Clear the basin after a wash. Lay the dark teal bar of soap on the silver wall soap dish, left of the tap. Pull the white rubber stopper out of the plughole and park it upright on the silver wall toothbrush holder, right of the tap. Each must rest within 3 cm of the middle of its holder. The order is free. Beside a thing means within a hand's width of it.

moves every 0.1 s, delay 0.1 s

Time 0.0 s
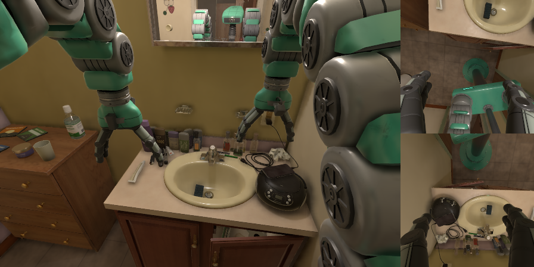C531 R546572366500600500400500506126t500425646i512574647m488574647e539502304 L454572343500600500600500494126t500575645i512426647m488426647e448501280

hold
R498505502499502501500t500506500i500494500m500494500
R494511506498506502500t500508500
R490520511496510504500t500508503i500494502m500494502
R487526514494513506500t500500499i500499500m500499500
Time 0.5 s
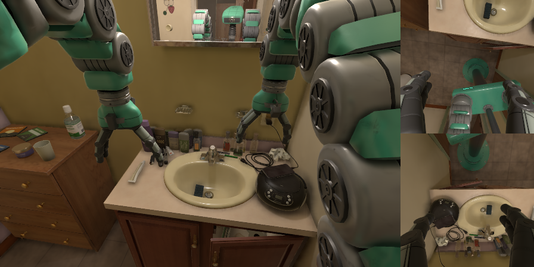C531 R544575368498600498401498512119t500432646i512568647m488568647e539503306 L454572343500600500600500494126t500575645i512426647m488426647e448501280

R485530516494515507500t500501499i500497499m500497499
R484532517494516507500i500498499m500498499
R484533517494516508500t500503499i500498499m500498499
R483533518494516508500t500510502i500493501m500493501
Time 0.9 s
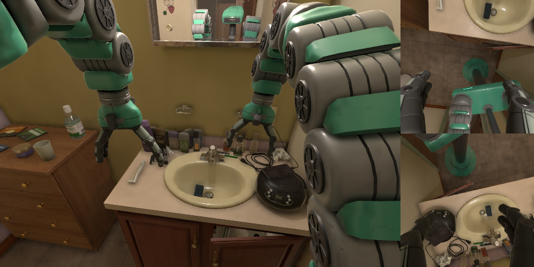C531 R538588374487599490406491534114t500433646i512565647m488565647e541508318 L454572343500600500600500494126t500575645i512426647m488426647e448501280

R484532517494516507500t500501500i500499500m500499500
R484533517494517507500t500506501i500495501m500495501
R484533516494517507500t500496499i500502499m500502499
R484533516494516507500t500497499
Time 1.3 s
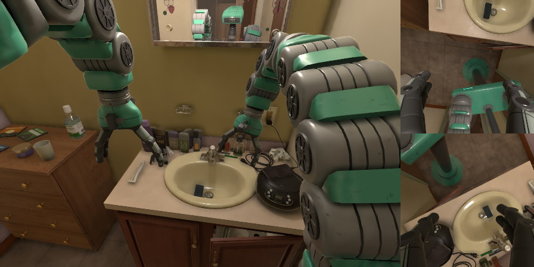C531 R531602381474595485419486556104t500439646i512561647m488561647e545516330 L454572343500600500600500494126t500575645i512426647m488426647e448501280

R483533517494516508500
R483533517494516508500
R484531517494517507500i500501500m500501500
R485532517494517507500
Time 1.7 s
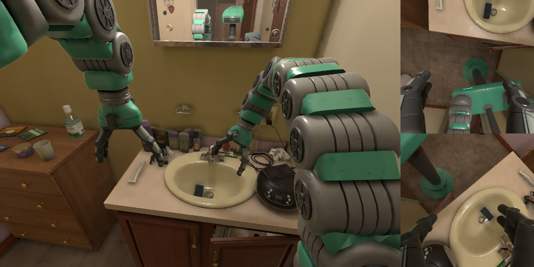C531 R523616388460590484436485575111t500435645i512563646m488563646e549524341 L454572343500600500600500494126t500575645i512426647m488426647e448501280

R484533516494516507500e506523521
R484533516495516507500e505524520
R484533516494517507500
R484533516494517507500
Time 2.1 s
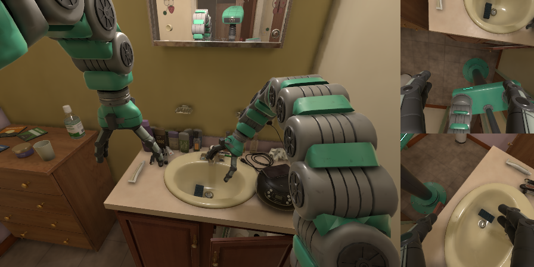C531 R516629395448584486457488589111t500435645i512564646m488564646e552534351 L454572343500600500600500494126t500575645i512426647m488426647e448501280

R484533517494516507500
R484533516495516507500
R484536517495517507500
R483538517494517508500
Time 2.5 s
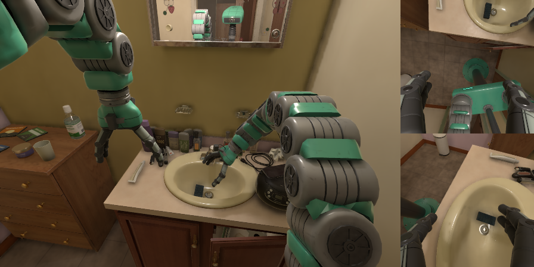C531 R509643403437577492480493598111t500435645i512564646m488564646e555546360 L454572343500600500600500494126t500575645i512426647m488426647e448501280

R483542519494516507500
R483544521495516506500
R485548522496514505500
R488549522497511505500
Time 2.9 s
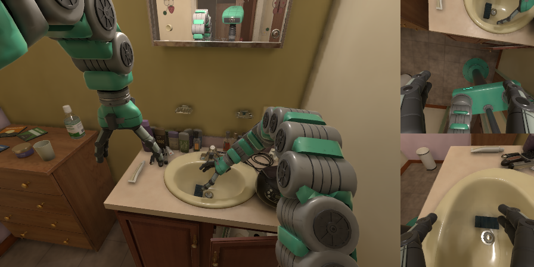C531 R501661411428570501503502600111t500435645i512564646m488564646e558561369 L454572343500600500600500494126t500575645i512426647m488426647e448501280

R492550521498507503500
R496549519
R498542516
R499530512
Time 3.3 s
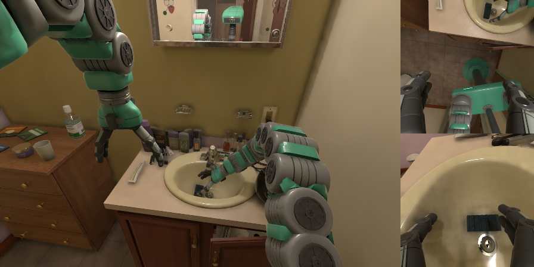C531 R499682419426567504511506599111t500435645i512564646m488564646e559581380 L454572343500600500600500494126t500575645i512426647m488426647e448501280

R499518508
R500507504
hold
hold
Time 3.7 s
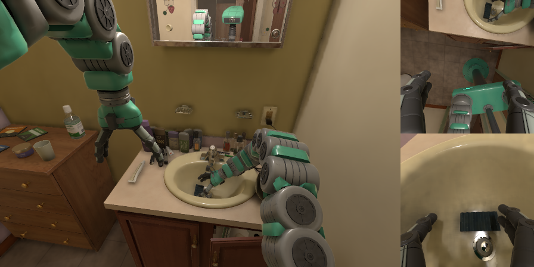C531 R498688422426567505511505599111t500435645i512564646m488564646e558589384 L454572343500600500600500494126t500575645i512426647m488426647e448501280

R500501501
R500506504
R500512508501501499500
R499519512
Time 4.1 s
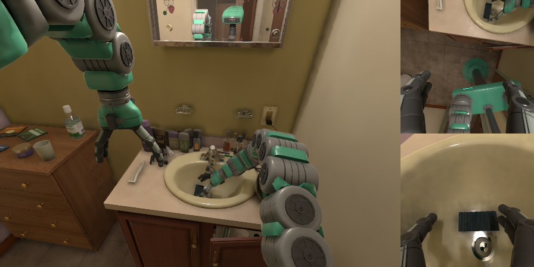C531 R498690424426568505511505599111t500435645i512564646m488564646e558590384 L454572343500600500600500494126t500575645i512426647m488426647e448501280

R499525514501501499500
R499525511
R500521506
R500516501501501500500
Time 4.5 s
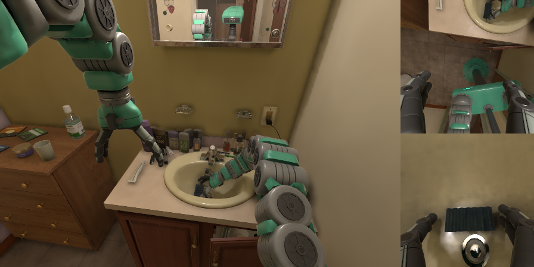C531 R498699429427568506512504599111t500435645i512564646m488564646e556599388 L454572343500600500600500494126t500575645i512426647m488426647e448501280

R500513499
hold
hold
R500503500
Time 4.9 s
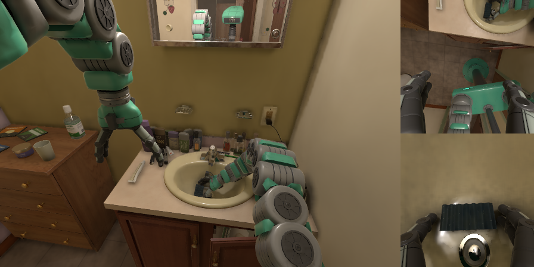C531 R498703429427568508513502599111t500435645i512564646m488563646e556603388 L454572343500600500600500494126t500575645i512426647m488426647e448501280

hold
Rt500503500i500497500m500497500
Rt500506500i500495500m500495500
Rt500505500i500495500m500494500
Rt500503500i500495500m500493501
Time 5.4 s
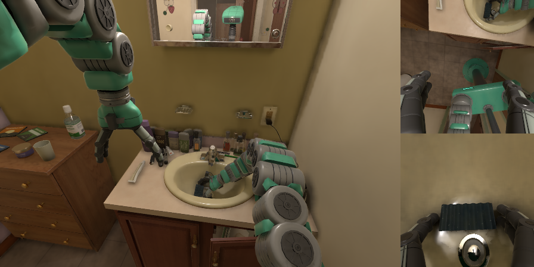C531 R498703429427568509513501599105t500439645i512561646m488562646e556603388 L454572343500600500600500494126t500575645i512426647m488426647e448501280

Rt500502500i500494500m500492501
Ri500494500
Rt500502500i500494500
Rt500498500i500499500
Rm500492501
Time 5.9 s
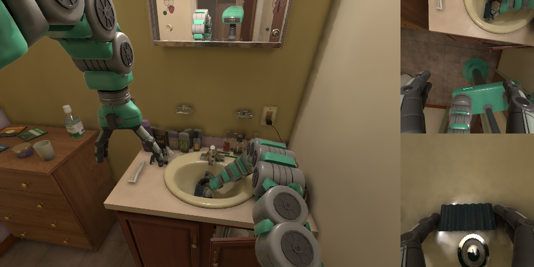C531 R498703429427568509513501599100t500441645i512555646m488562646e556603388 L454572343500600500600500494126t500575645i512426647m488426647e448501280

hold
Rm500493500
Rm500493500
Rm500493501
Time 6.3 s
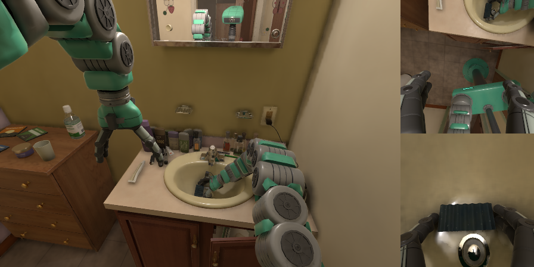C531 R498704429427568508513502599100t500439645i512555646m488558646e556603388 L454572343500600500600500494126t500575645i512426647m488426647e448501280

Rt500505501i500496501m500496501
Rt500515501i500489501m500489501
Rt500524501i500483501m500483501
Rt500526500i500481500m500480500
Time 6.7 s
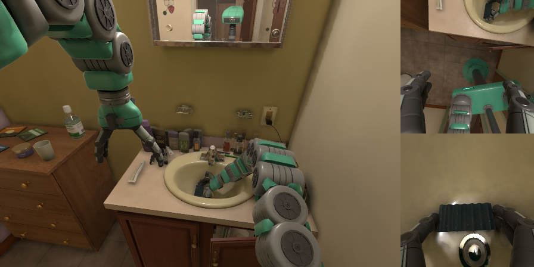C531 R498704429427568508513503599095t500441646i512553647m488553646e556603389 L454572343500600500600500494126t500575645i512426647m488426647e448501280

Rt500526500i500480500m500479500
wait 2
R498493498
R496485495
R494473492500500499500
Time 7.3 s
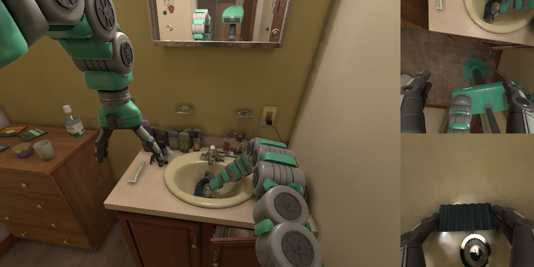C531 R497702428427568508513503599094t500442646i512553647m488553646e556602388 L454572343500600500600500494126t500575645i512426647m488426647e448501280

R492463490499501498500
R489453488499504494500e482446481
R488451485498507490500e470438474
R488446485497509487500e461433467
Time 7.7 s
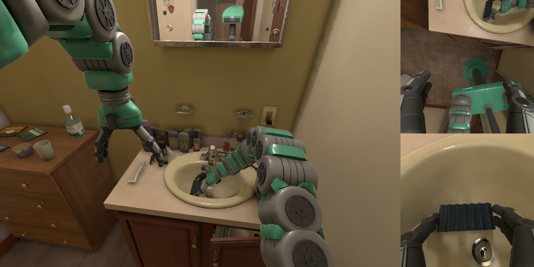C531 R494686423432573510518503598094t500442646i512553647m488553646e552587383 L454572343500600500600500494126t500575645i512426647m488426647e448501281

R487445485497510487500e454435462
R487445493498512488500
R487445499498514490500
R487446509500516493500
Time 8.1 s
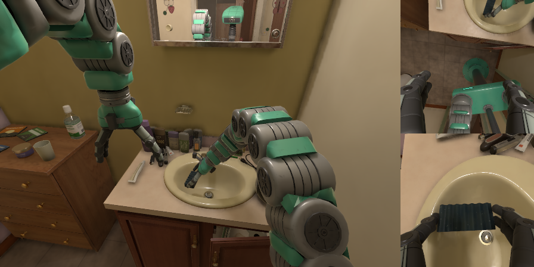C531 R489663419448584518534501594094t500442646i512553647m488553646e535560367 L454572343500600500600500494126t500575645i512426647m488426647e448501281

R488449518502517496500
R488452527503518499500
R489454532504518501500
R490457535505518503500
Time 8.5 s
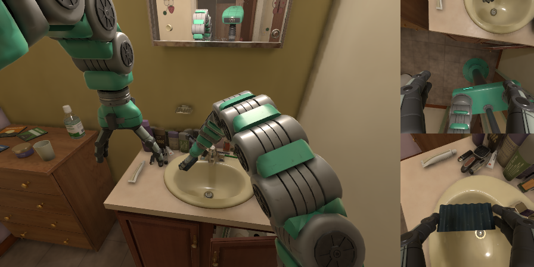C531 R484642428459585531557497582094t500442646i512553647m488553646e520547355 L454572343500600500600500494126t500575645i512426647m488426647e448501280

R491459538506518504500
R490461539506518505500
R491462540507518506500
R491461540507518506500
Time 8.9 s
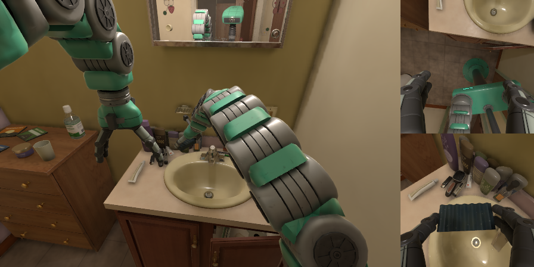C531 R480625444465581548576495565094t500442646i512553647m488553646e514544353 L454572343500600500600500494126t500575645i512426647m488426647e448501280

R491462540507518505500
R491463539507518505500
R490465539507518505500
R490465539506517506500
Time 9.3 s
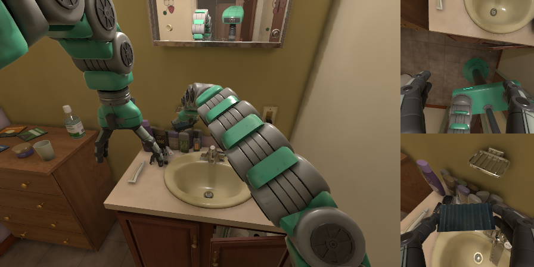C531 R477609460474574562590495542094t500442646i512553647m488553646e511547356 L454572343500600500600500494126t500575645i512426647m488426647e448501280

R490464539507517506500e497510526
R494470533506515505500e492507523
R495478524505511503500e492509518
R499487514503506502500e496507511
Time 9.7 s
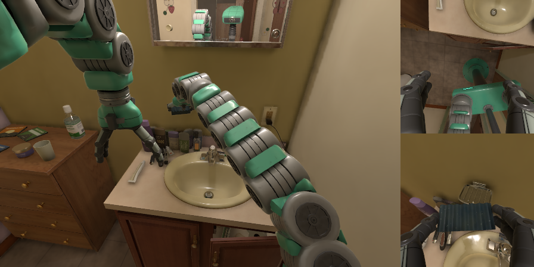C531 R473595475485567573598499521094t500442646i512553647m488553646e510552366 L454572343500600500600500494126t500575645i512426647m488426647e448501280

R499496507502503501500
hold
hold
hold
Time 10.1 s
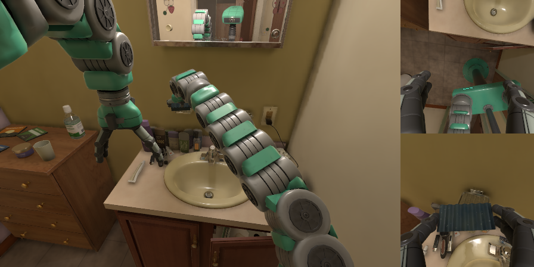C531 R473593478487565575599500517094t500442646i512553647m488553646e509554369 L454572343500600500600500494126t500575645i512426647m488426647e448501280

hold
R502502508
R503505518501500500500
R505509527502500499500
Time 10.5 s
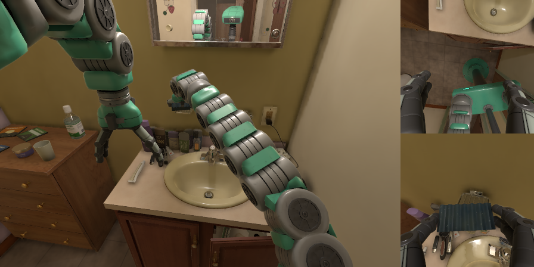C531 R473594480487565575599500517094t500442646i512553647m488553646e510555370 L454572343500600500600500494126t500575645i512426647m488426647e448501280

R505512530e499528527
R504514526e497524521
R503517518501500499500e498520514
R502515510e500513507
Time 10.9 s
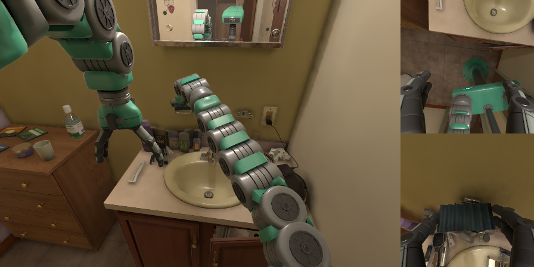C531 R476599491488564576599499517094t500442646i512553647m488553646e510566381 L454572343500600500600500494126t500575645i512426647m488426647e448501280

R501510504501500500500e501504501
R501503501
R500502500
hold
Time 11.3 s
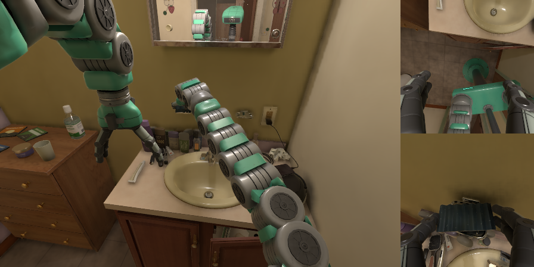C531 R476602493488564576599498517094t500442646i512552647m488553646e510570383 L454572343500600500600500494126t500575645i512426647m488426647e448501280

hold
Rt500513501i500490500m500490500
Rt500501500i500500501m500500501
Rt500499500i500501500m500501500
R499501500t500499500i500501500m500501500
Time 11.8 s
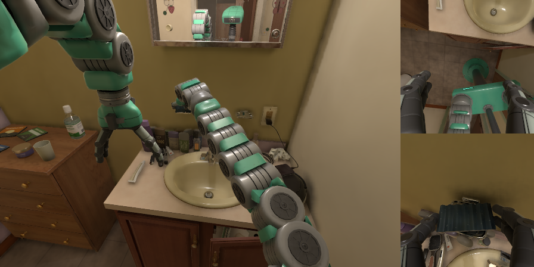C531 R476603493488564576599498517096t500441645i512553647m488555647e510570383 L454572343500600500600500494126t500575645i512426647m488426647e448501280

Rt500498500i500502500m500501500
Rt500497500i500503500m500502500
Rt500493500i500509500m500509500
Rt500492500i500512500m500512500
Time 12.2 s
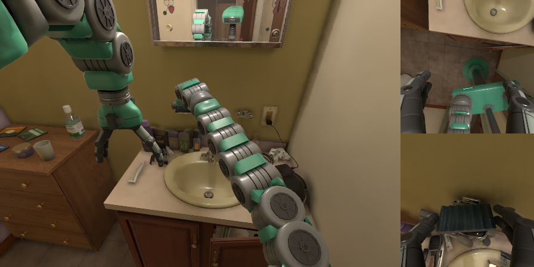C531 R476603493488564576599498517101t500438645i512556647m488557647e510570383 L454572343500600500600500494126t500575645i512426647m488426647e448501280

Ri500510499
Rt500498500m500504500
Rm500501500
Ri500501500
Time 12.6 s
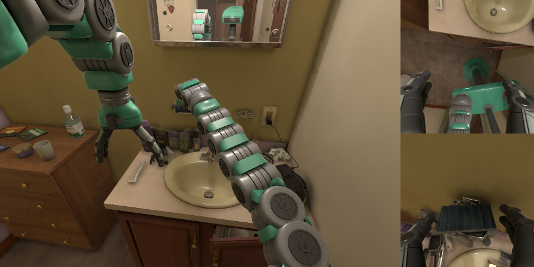C531 R476603493488564576599498517119t500431645i512567647m488568647e510570383 L454572343500600500600500494126t500575645i512426647m488426647e448501280

hold
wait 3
R501493494t500506500i500494500m500494500
R503487486499499500500t500512500i500489500m500489500
R505485475497497499500t500512500i500488500m500488500
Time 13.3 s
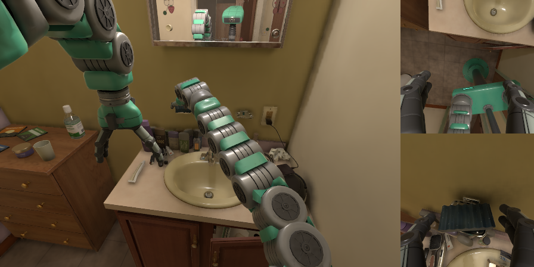C531 R476601491488563576598498517112t500435646i512564647m488564647e510568382 L454572343500600500600500494126t500575645i512426647m488426647e448501281

R507485468495496499500t500508500i500489500m500488500
R508491461492495499500t500505500i500488500m500488500
R510499455490493498500t500504500i500488500m500488500e510465470
R512509452489491497500t500506500i500488500m500488500
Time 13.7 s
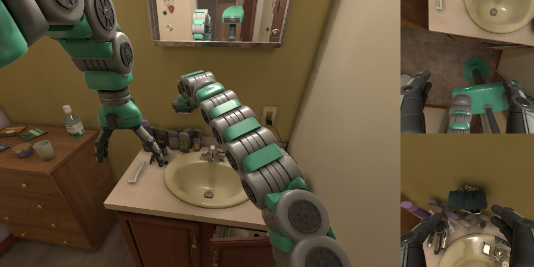C531 R479596477484569570597498524086t500445646i512549647m488549647e513552370 L454572343500600500600500494126t500575645i512426647m488426647e448501280

R513518453489489497500t500507500i500488500m500488500
R514526456489488496500t500509500i500488500m500488500
R514533460491487495500t500509500i500488500m500488500
R515539466493487495500t500509500i500488500m500488500
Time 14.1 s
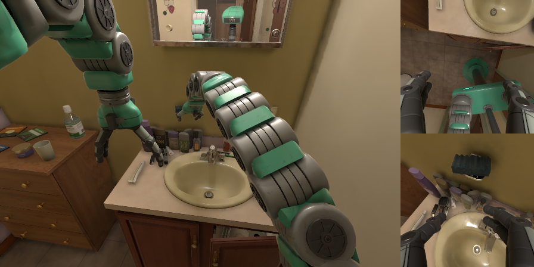C531 R485605457478579557592498539064t500454646i512535647m488535647e515540358 L454572343500600500600500494126t500575645i512426647m488426647e448501280

R516542469494487495500t500509500i500495500m500495500
R517546471494488494500t500512500i500495500m500495500
R516545472495488494500t500512500
R516543473496487494500t500502499i500497499
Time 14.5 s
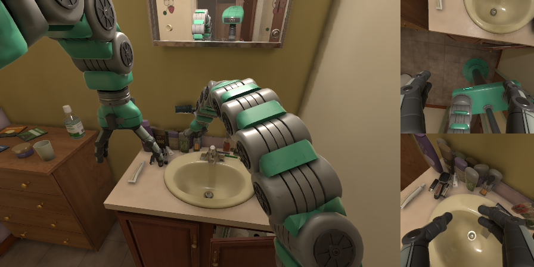C531 R492623444474584547583495555043t500466646i512527647m488526647e519539354 L454572343500600500600500494126t500575645i512426647m488426647e448501280

R517544472495487494500t500509498i500491498m500492498
R517544473495488494500t500504500i500499500m500499500
R516544474496488495500t500507499i500497499m500496499
R516545475496488495500t500500501i500504501m500504501
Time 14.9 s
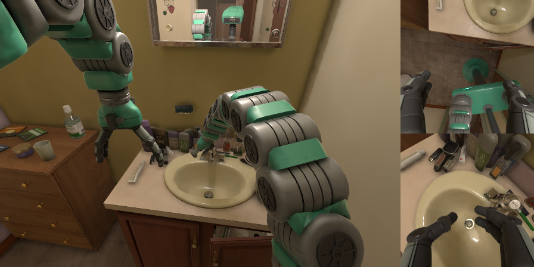C531 R498642433473589537571492570031t500474645i512522646m488522646e525543355 L454572343500600500600500494126t500575645i512426647m488426647e448501280

R515547476495488494500
R515548481496488494500
R514550485496488495500m500501500
R513553490496489495500
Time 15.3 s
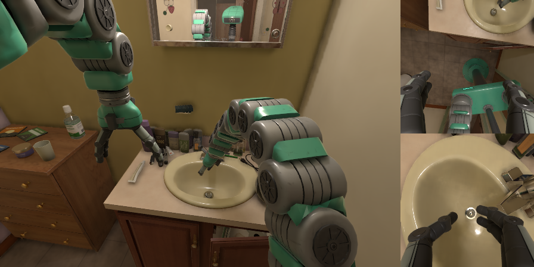C531 R505662423474592528557492582034t500474646i512525647m488525647e531550360 L454572343500600500600500494126t500575645i512426647m488426647e448501280

R510553497496490495500
R508552504497491496500
R506552509498492497500
R504544511499494497500
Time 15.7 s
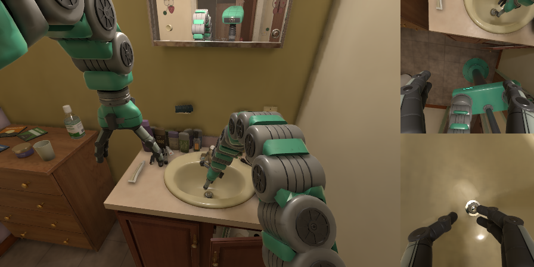C531 R509684423476595519544493590034t500474646i512525647m488525647e534565370 L454572343500600500600500494126t500575645i512426647m488426647e448501280

R503533510499495498500
R502520507500497499500
R501511502
hold
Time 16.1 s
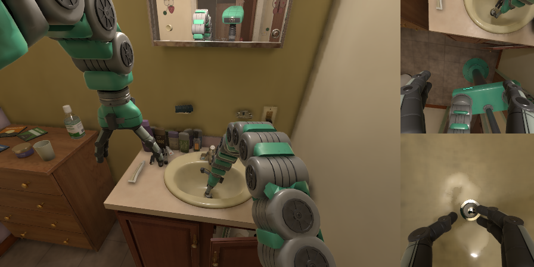C531 R510697426477596516538494592034t500474646i512525647m488525647e534578379 L454572343500600500600500494126t500575645i512426647m488426647e448501280

hold
hold
hold
R501507504
R503514508
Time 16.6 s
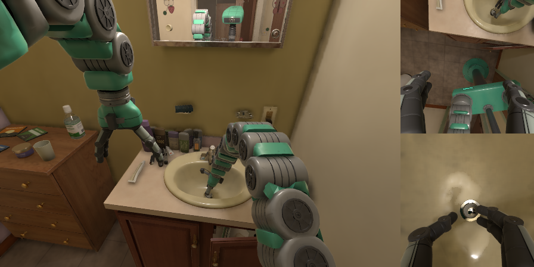C531 R510697426477596516538493592034t500474646i512525647m488525647e534578379 L454572343500600500600500494126t500575645i512426647m488426647e448501280

R503519508
R503520507
R501518504
R501512502
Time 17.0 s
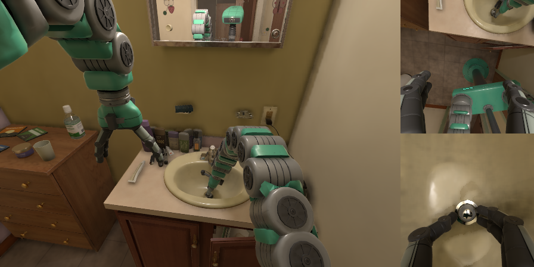C531 R511704429477596516538494592034t500474646i512525647m488525647e534585382 L454572343500600500600500494126t500575645i512426647m488426647e448501280

R500505501
hold
hold
Rt500505500i500495500m500495500
hold
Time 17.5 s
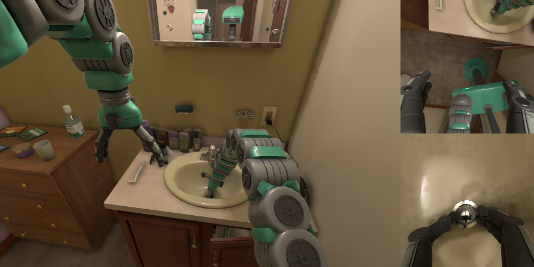C531 R511707429477596516538494592034t500473646i512525647m488525647e534588383 L454572343500600500600500494126t500575645i512426647m488426647e448501280

Rt500505500i500495500m500495500
Rt500505500i500495500m500495500
Rt500505500i500495500m500495500
Rt500505500i500495500m500495500
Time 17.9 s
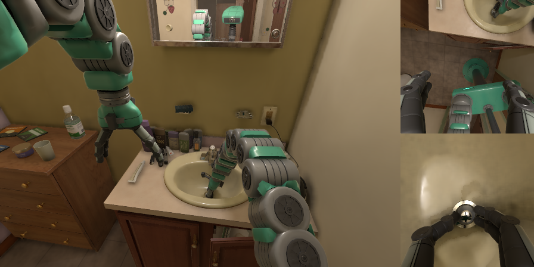C531 R511707429477596516538493592023t500479646i512519647m488519647e534588383 L454572343500600500600500494126t500575645i512426647m488426647e448501280

Rt500503500i500495500m500495500
Rt500500499i500495500m500499500
Ri500495500
R500501500i500495500
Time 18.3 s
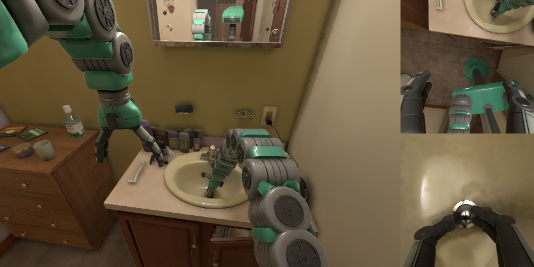C531 R511707429477596516538493592017t500480646i512513647m488516647e534588383 L454572343500600500600500494126t500575645i512426647m488426647e448501280

Rt500501500i500495500
Rt500505499i500496499m500496499
Rt500515494i500489495m500488496
Rt500524489i500482491m500481492
Rt500526487i500481490m500479491
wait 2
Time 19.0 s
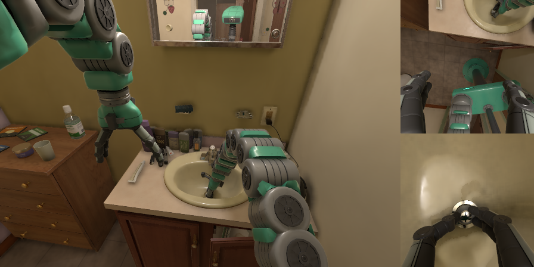C531 R511707429478596517538493592015t500480645i512509646m488516647e534588383 L454572343500600500600500494126t500575645i512426647m488426647e448501280

R500499500
R500497500
R500494500
R500489500
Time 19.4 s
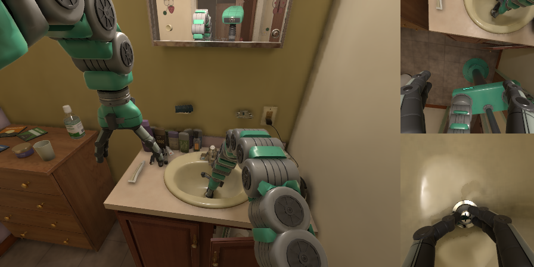C531 R511707429478596516538493592014t500481645i512509646m488515647e534588383 L454572343500600500600500494126t500575645i512426647m488426647e448501280

R500482500500500500500
R499476498
R497466491500503500500
R496457485501506501500t500523489i500484492m500488495
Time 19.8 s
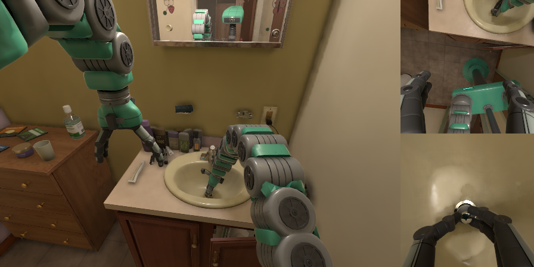C531 R511699429478596517539493592011t500481645i512509646m488510644e534582381 L454572343500600500600500494126t500575645i512426647m488426647e448501280

R495450481502507501500t500519491i500487494m500491496
R495450480501507501500t500522490i500485493m500489495
R497446484502508501500t500524488i500483492m500487494
R501447488502510501500t500526487i500482491m500486494
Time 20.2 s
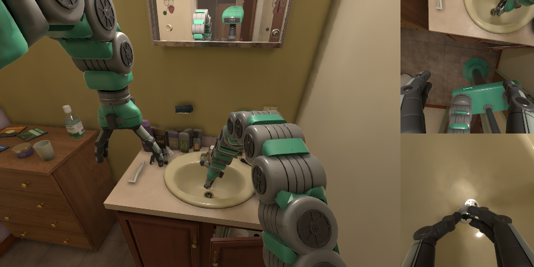C531 R509678421478595522548491587011t500481645i512509646m488510644e532564369 L454572343500600500600500494126t500575645i512426647m488426647e448501280

R508447498502511502500
R514447507502512502500
R520451514503513502500
R523454520503513502500
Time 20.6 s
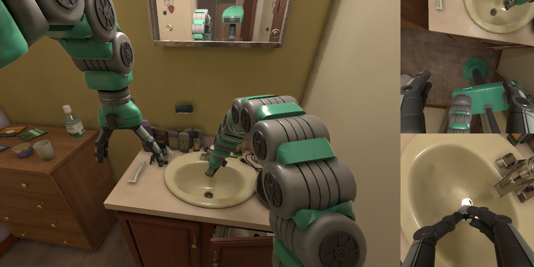C531 R513656421481594529562489577011t500481645i512509646m488510644e532548357 L454572343500600500600500494126t500575645i512426647m488426647e448501281

R526457525504513502500
R527462527503513501500
R528464528503514501500
R528464530504514502500
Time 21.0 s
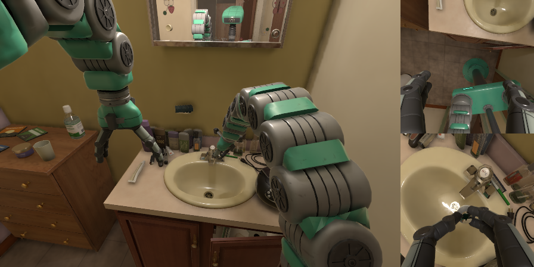C531 R524638432485591538576487563011t500481645i512509646m488510644e535540353 L454572343500600500600500494126t500575645i512426647m488426647e448501280

R529465530504513502500
R529463531504513502500
R529464530504513502500
R529463530505513501500
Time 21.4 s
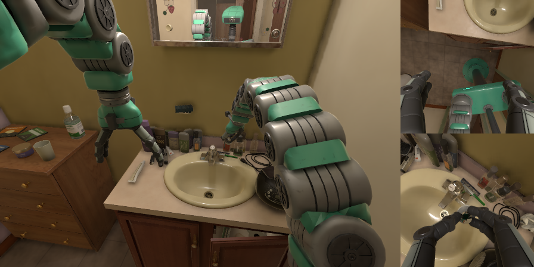C531 R537622445490589544587486547011t500481645i512509646m488510644e540537355 L454572343500600500600500494126t500575645i512426647m488426647e448501280

R530463531505513501500
R528464530504513502500
R528465530504513502500
R527468529504512502500
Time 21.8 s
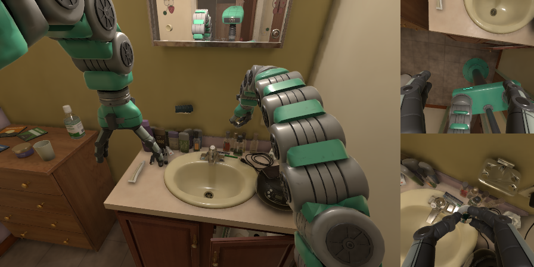C531 R549607458497586550595486528011t500481645i512509646m488510644e546536359 L454572343500600500600500494126t500575645i512426647m488426647e448501280

R522473523504510501500
R516482516503507501500
R508490509502504500500
R504495504
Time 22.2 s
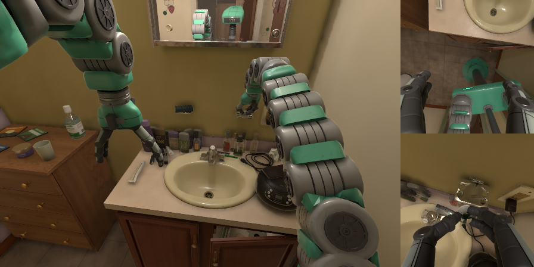C531 R558597467503584554598487515011t500481645i512509646m488510644e552538365 L454572343500600500600500494126t500575645i512426647m488426647e448501280

R500498501
Rt500521490i500487494m500490496
Rt500518492i500489495m500492497
hold
R500500501
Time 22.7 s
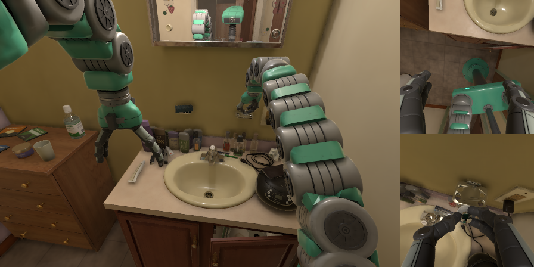C531 R558596467503584554598487515011t500481645i512509646m488510644e553539366 L454572343500600500600500494126t500575645i512426647m488426647e448501280

R502501508
R503502515
R504505523499500500500
R505505528e510530533
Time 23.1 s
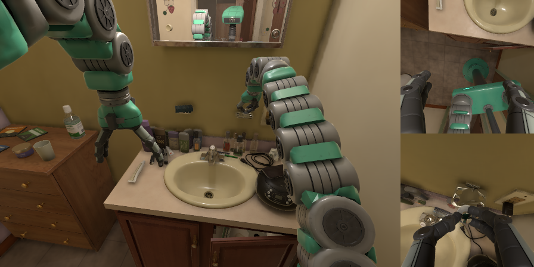C531 R559597470503584554598487515011t500481645i512509646m488510644e555542369 L454572343500600500600500494126t500575645i512426647m488426647e448501280

R506510524499500501500t500520491i500487495m500491497e505526528
R504514517
R502515508i500488495
R501509503t500518492m500492497
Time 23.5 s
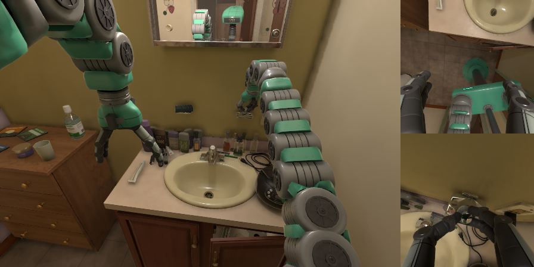C531 R561601480503585552598488515011t500481645i512509646m488510644e558553381 L454572343500600500600500494126t500575645i512426647m488426647e448501280

R500504500
R500502499 L500500500
hold
Rt500521490i500486493m500490496
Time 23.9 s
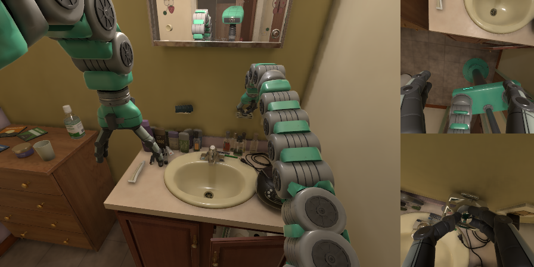C531 R561603481503585553598488515011t500481645i512509646m488510644e558553381 L454572343500600500600500494126t500575645i512426647m488426647e448501280

Rt500518492i500488494m500491496
Rt500507498i500495499m500497499
Rt500499500i500501500m500501500
Ri500501500
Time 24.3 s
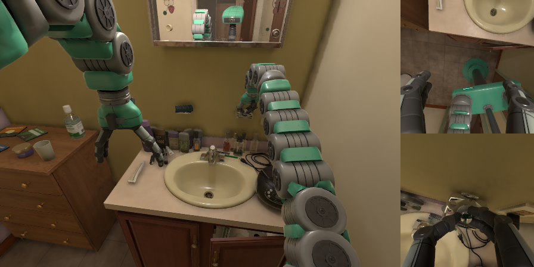C531 R561603481503585553598488515011t500481645i512509646m488510644e558553381 L454572343500600500600500494126t500575645i512426647m488426647e448501280

Rt500498500i500502500m500502500
Rt500497500i500502500m500503500
Rt500494500i500506500m500508501
Rt500487500i500518500m500517502
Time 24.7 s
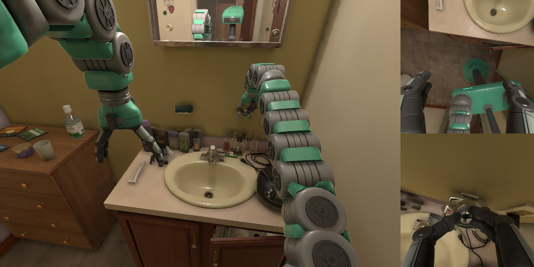C531 R561603480503585553598488515015t500479645i512512646m488511644e558553381 L454572343500600500600500494126t500575645i512426647m488426647e448501280

Rt500482500i500524500m500520502
Rt500488500i500519500m500516501
Rt500496500i500509500
Rt500501500i500501500
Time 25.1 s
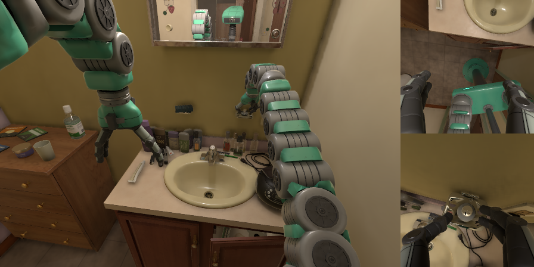C531 R561603480503585553598488515051t500463645i512533647m488530646e558553381 L454572343500600500600500494126t500575645i512426647m488426647e448501280

Rt500502500i500499500
R501495494
R501490486
R501485478501502500500
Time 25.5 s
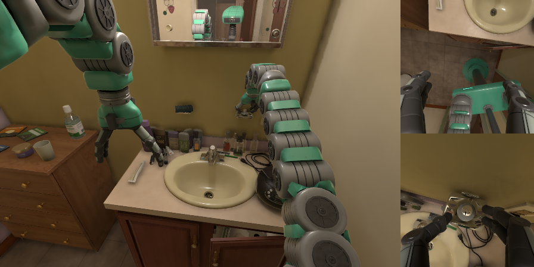C531 R561603480503585553598488515052t500464645i512534646m488534646e557552380 L454572343500600500600500494126t500575645i512426647m488426647e448501280

R499487473502503500500
R497485470504504500500
R496487468505505500500
R495487466506507500500
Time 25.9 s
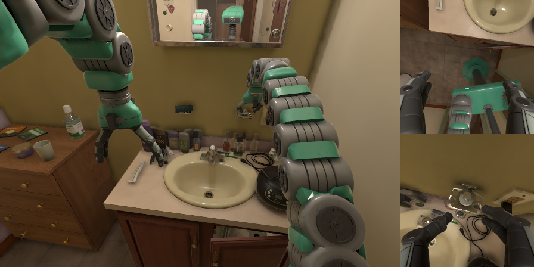C531 R561597469505583556599487511052t500464645i512534646m488534646e554538367 L454572343500600500600500494126t500575645i512426647m488426647e448501281

R495488468506507500500
R496490473505506501500
R498494483503504501500
R499497492
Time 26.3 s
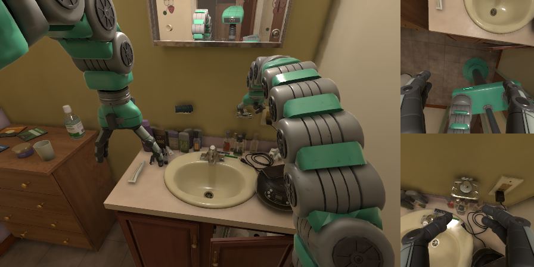C531 R559592456510577563599487500052t500464645i512534646m488534646e546528350 L454572343500600500600500494126t500575645i512426647m488426647e448501281

hold
hold
hold
hold
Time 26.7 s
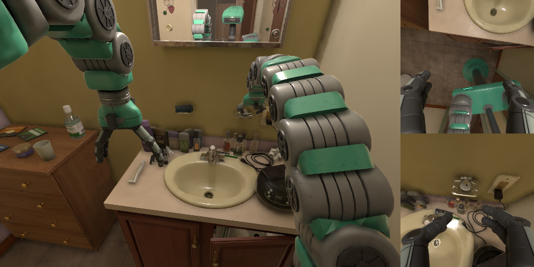C531 R559591454510577563599488499052t500464645i512534646m488534646e545527348 L454572343500600500600500494126t500575645i512426647m488426647e448501280

hold
hold
hold
hold
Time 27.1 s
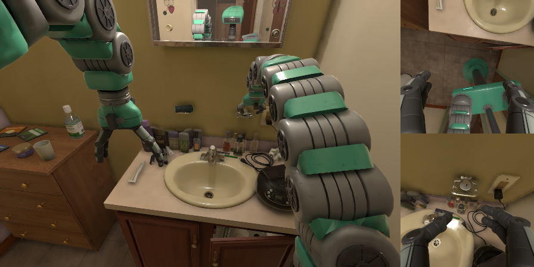C531 R559591454510577563599488499052t500464645i512534646m488534646e545527348 L454572343500600500600500494126t500575645i512426647m488426647e448501280

hold
hold
hold
hold
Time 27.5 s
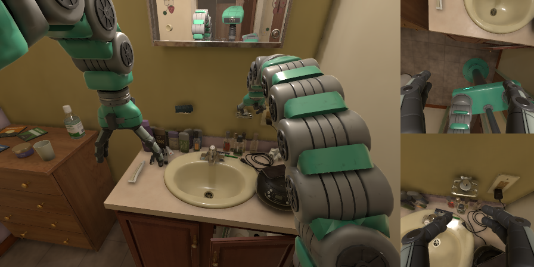C531 R559591454510577563599488499052t500464645i512534646m488534646e545527348 L454572343500600500600500494126t500575645i512426647m488426647e448501280

done
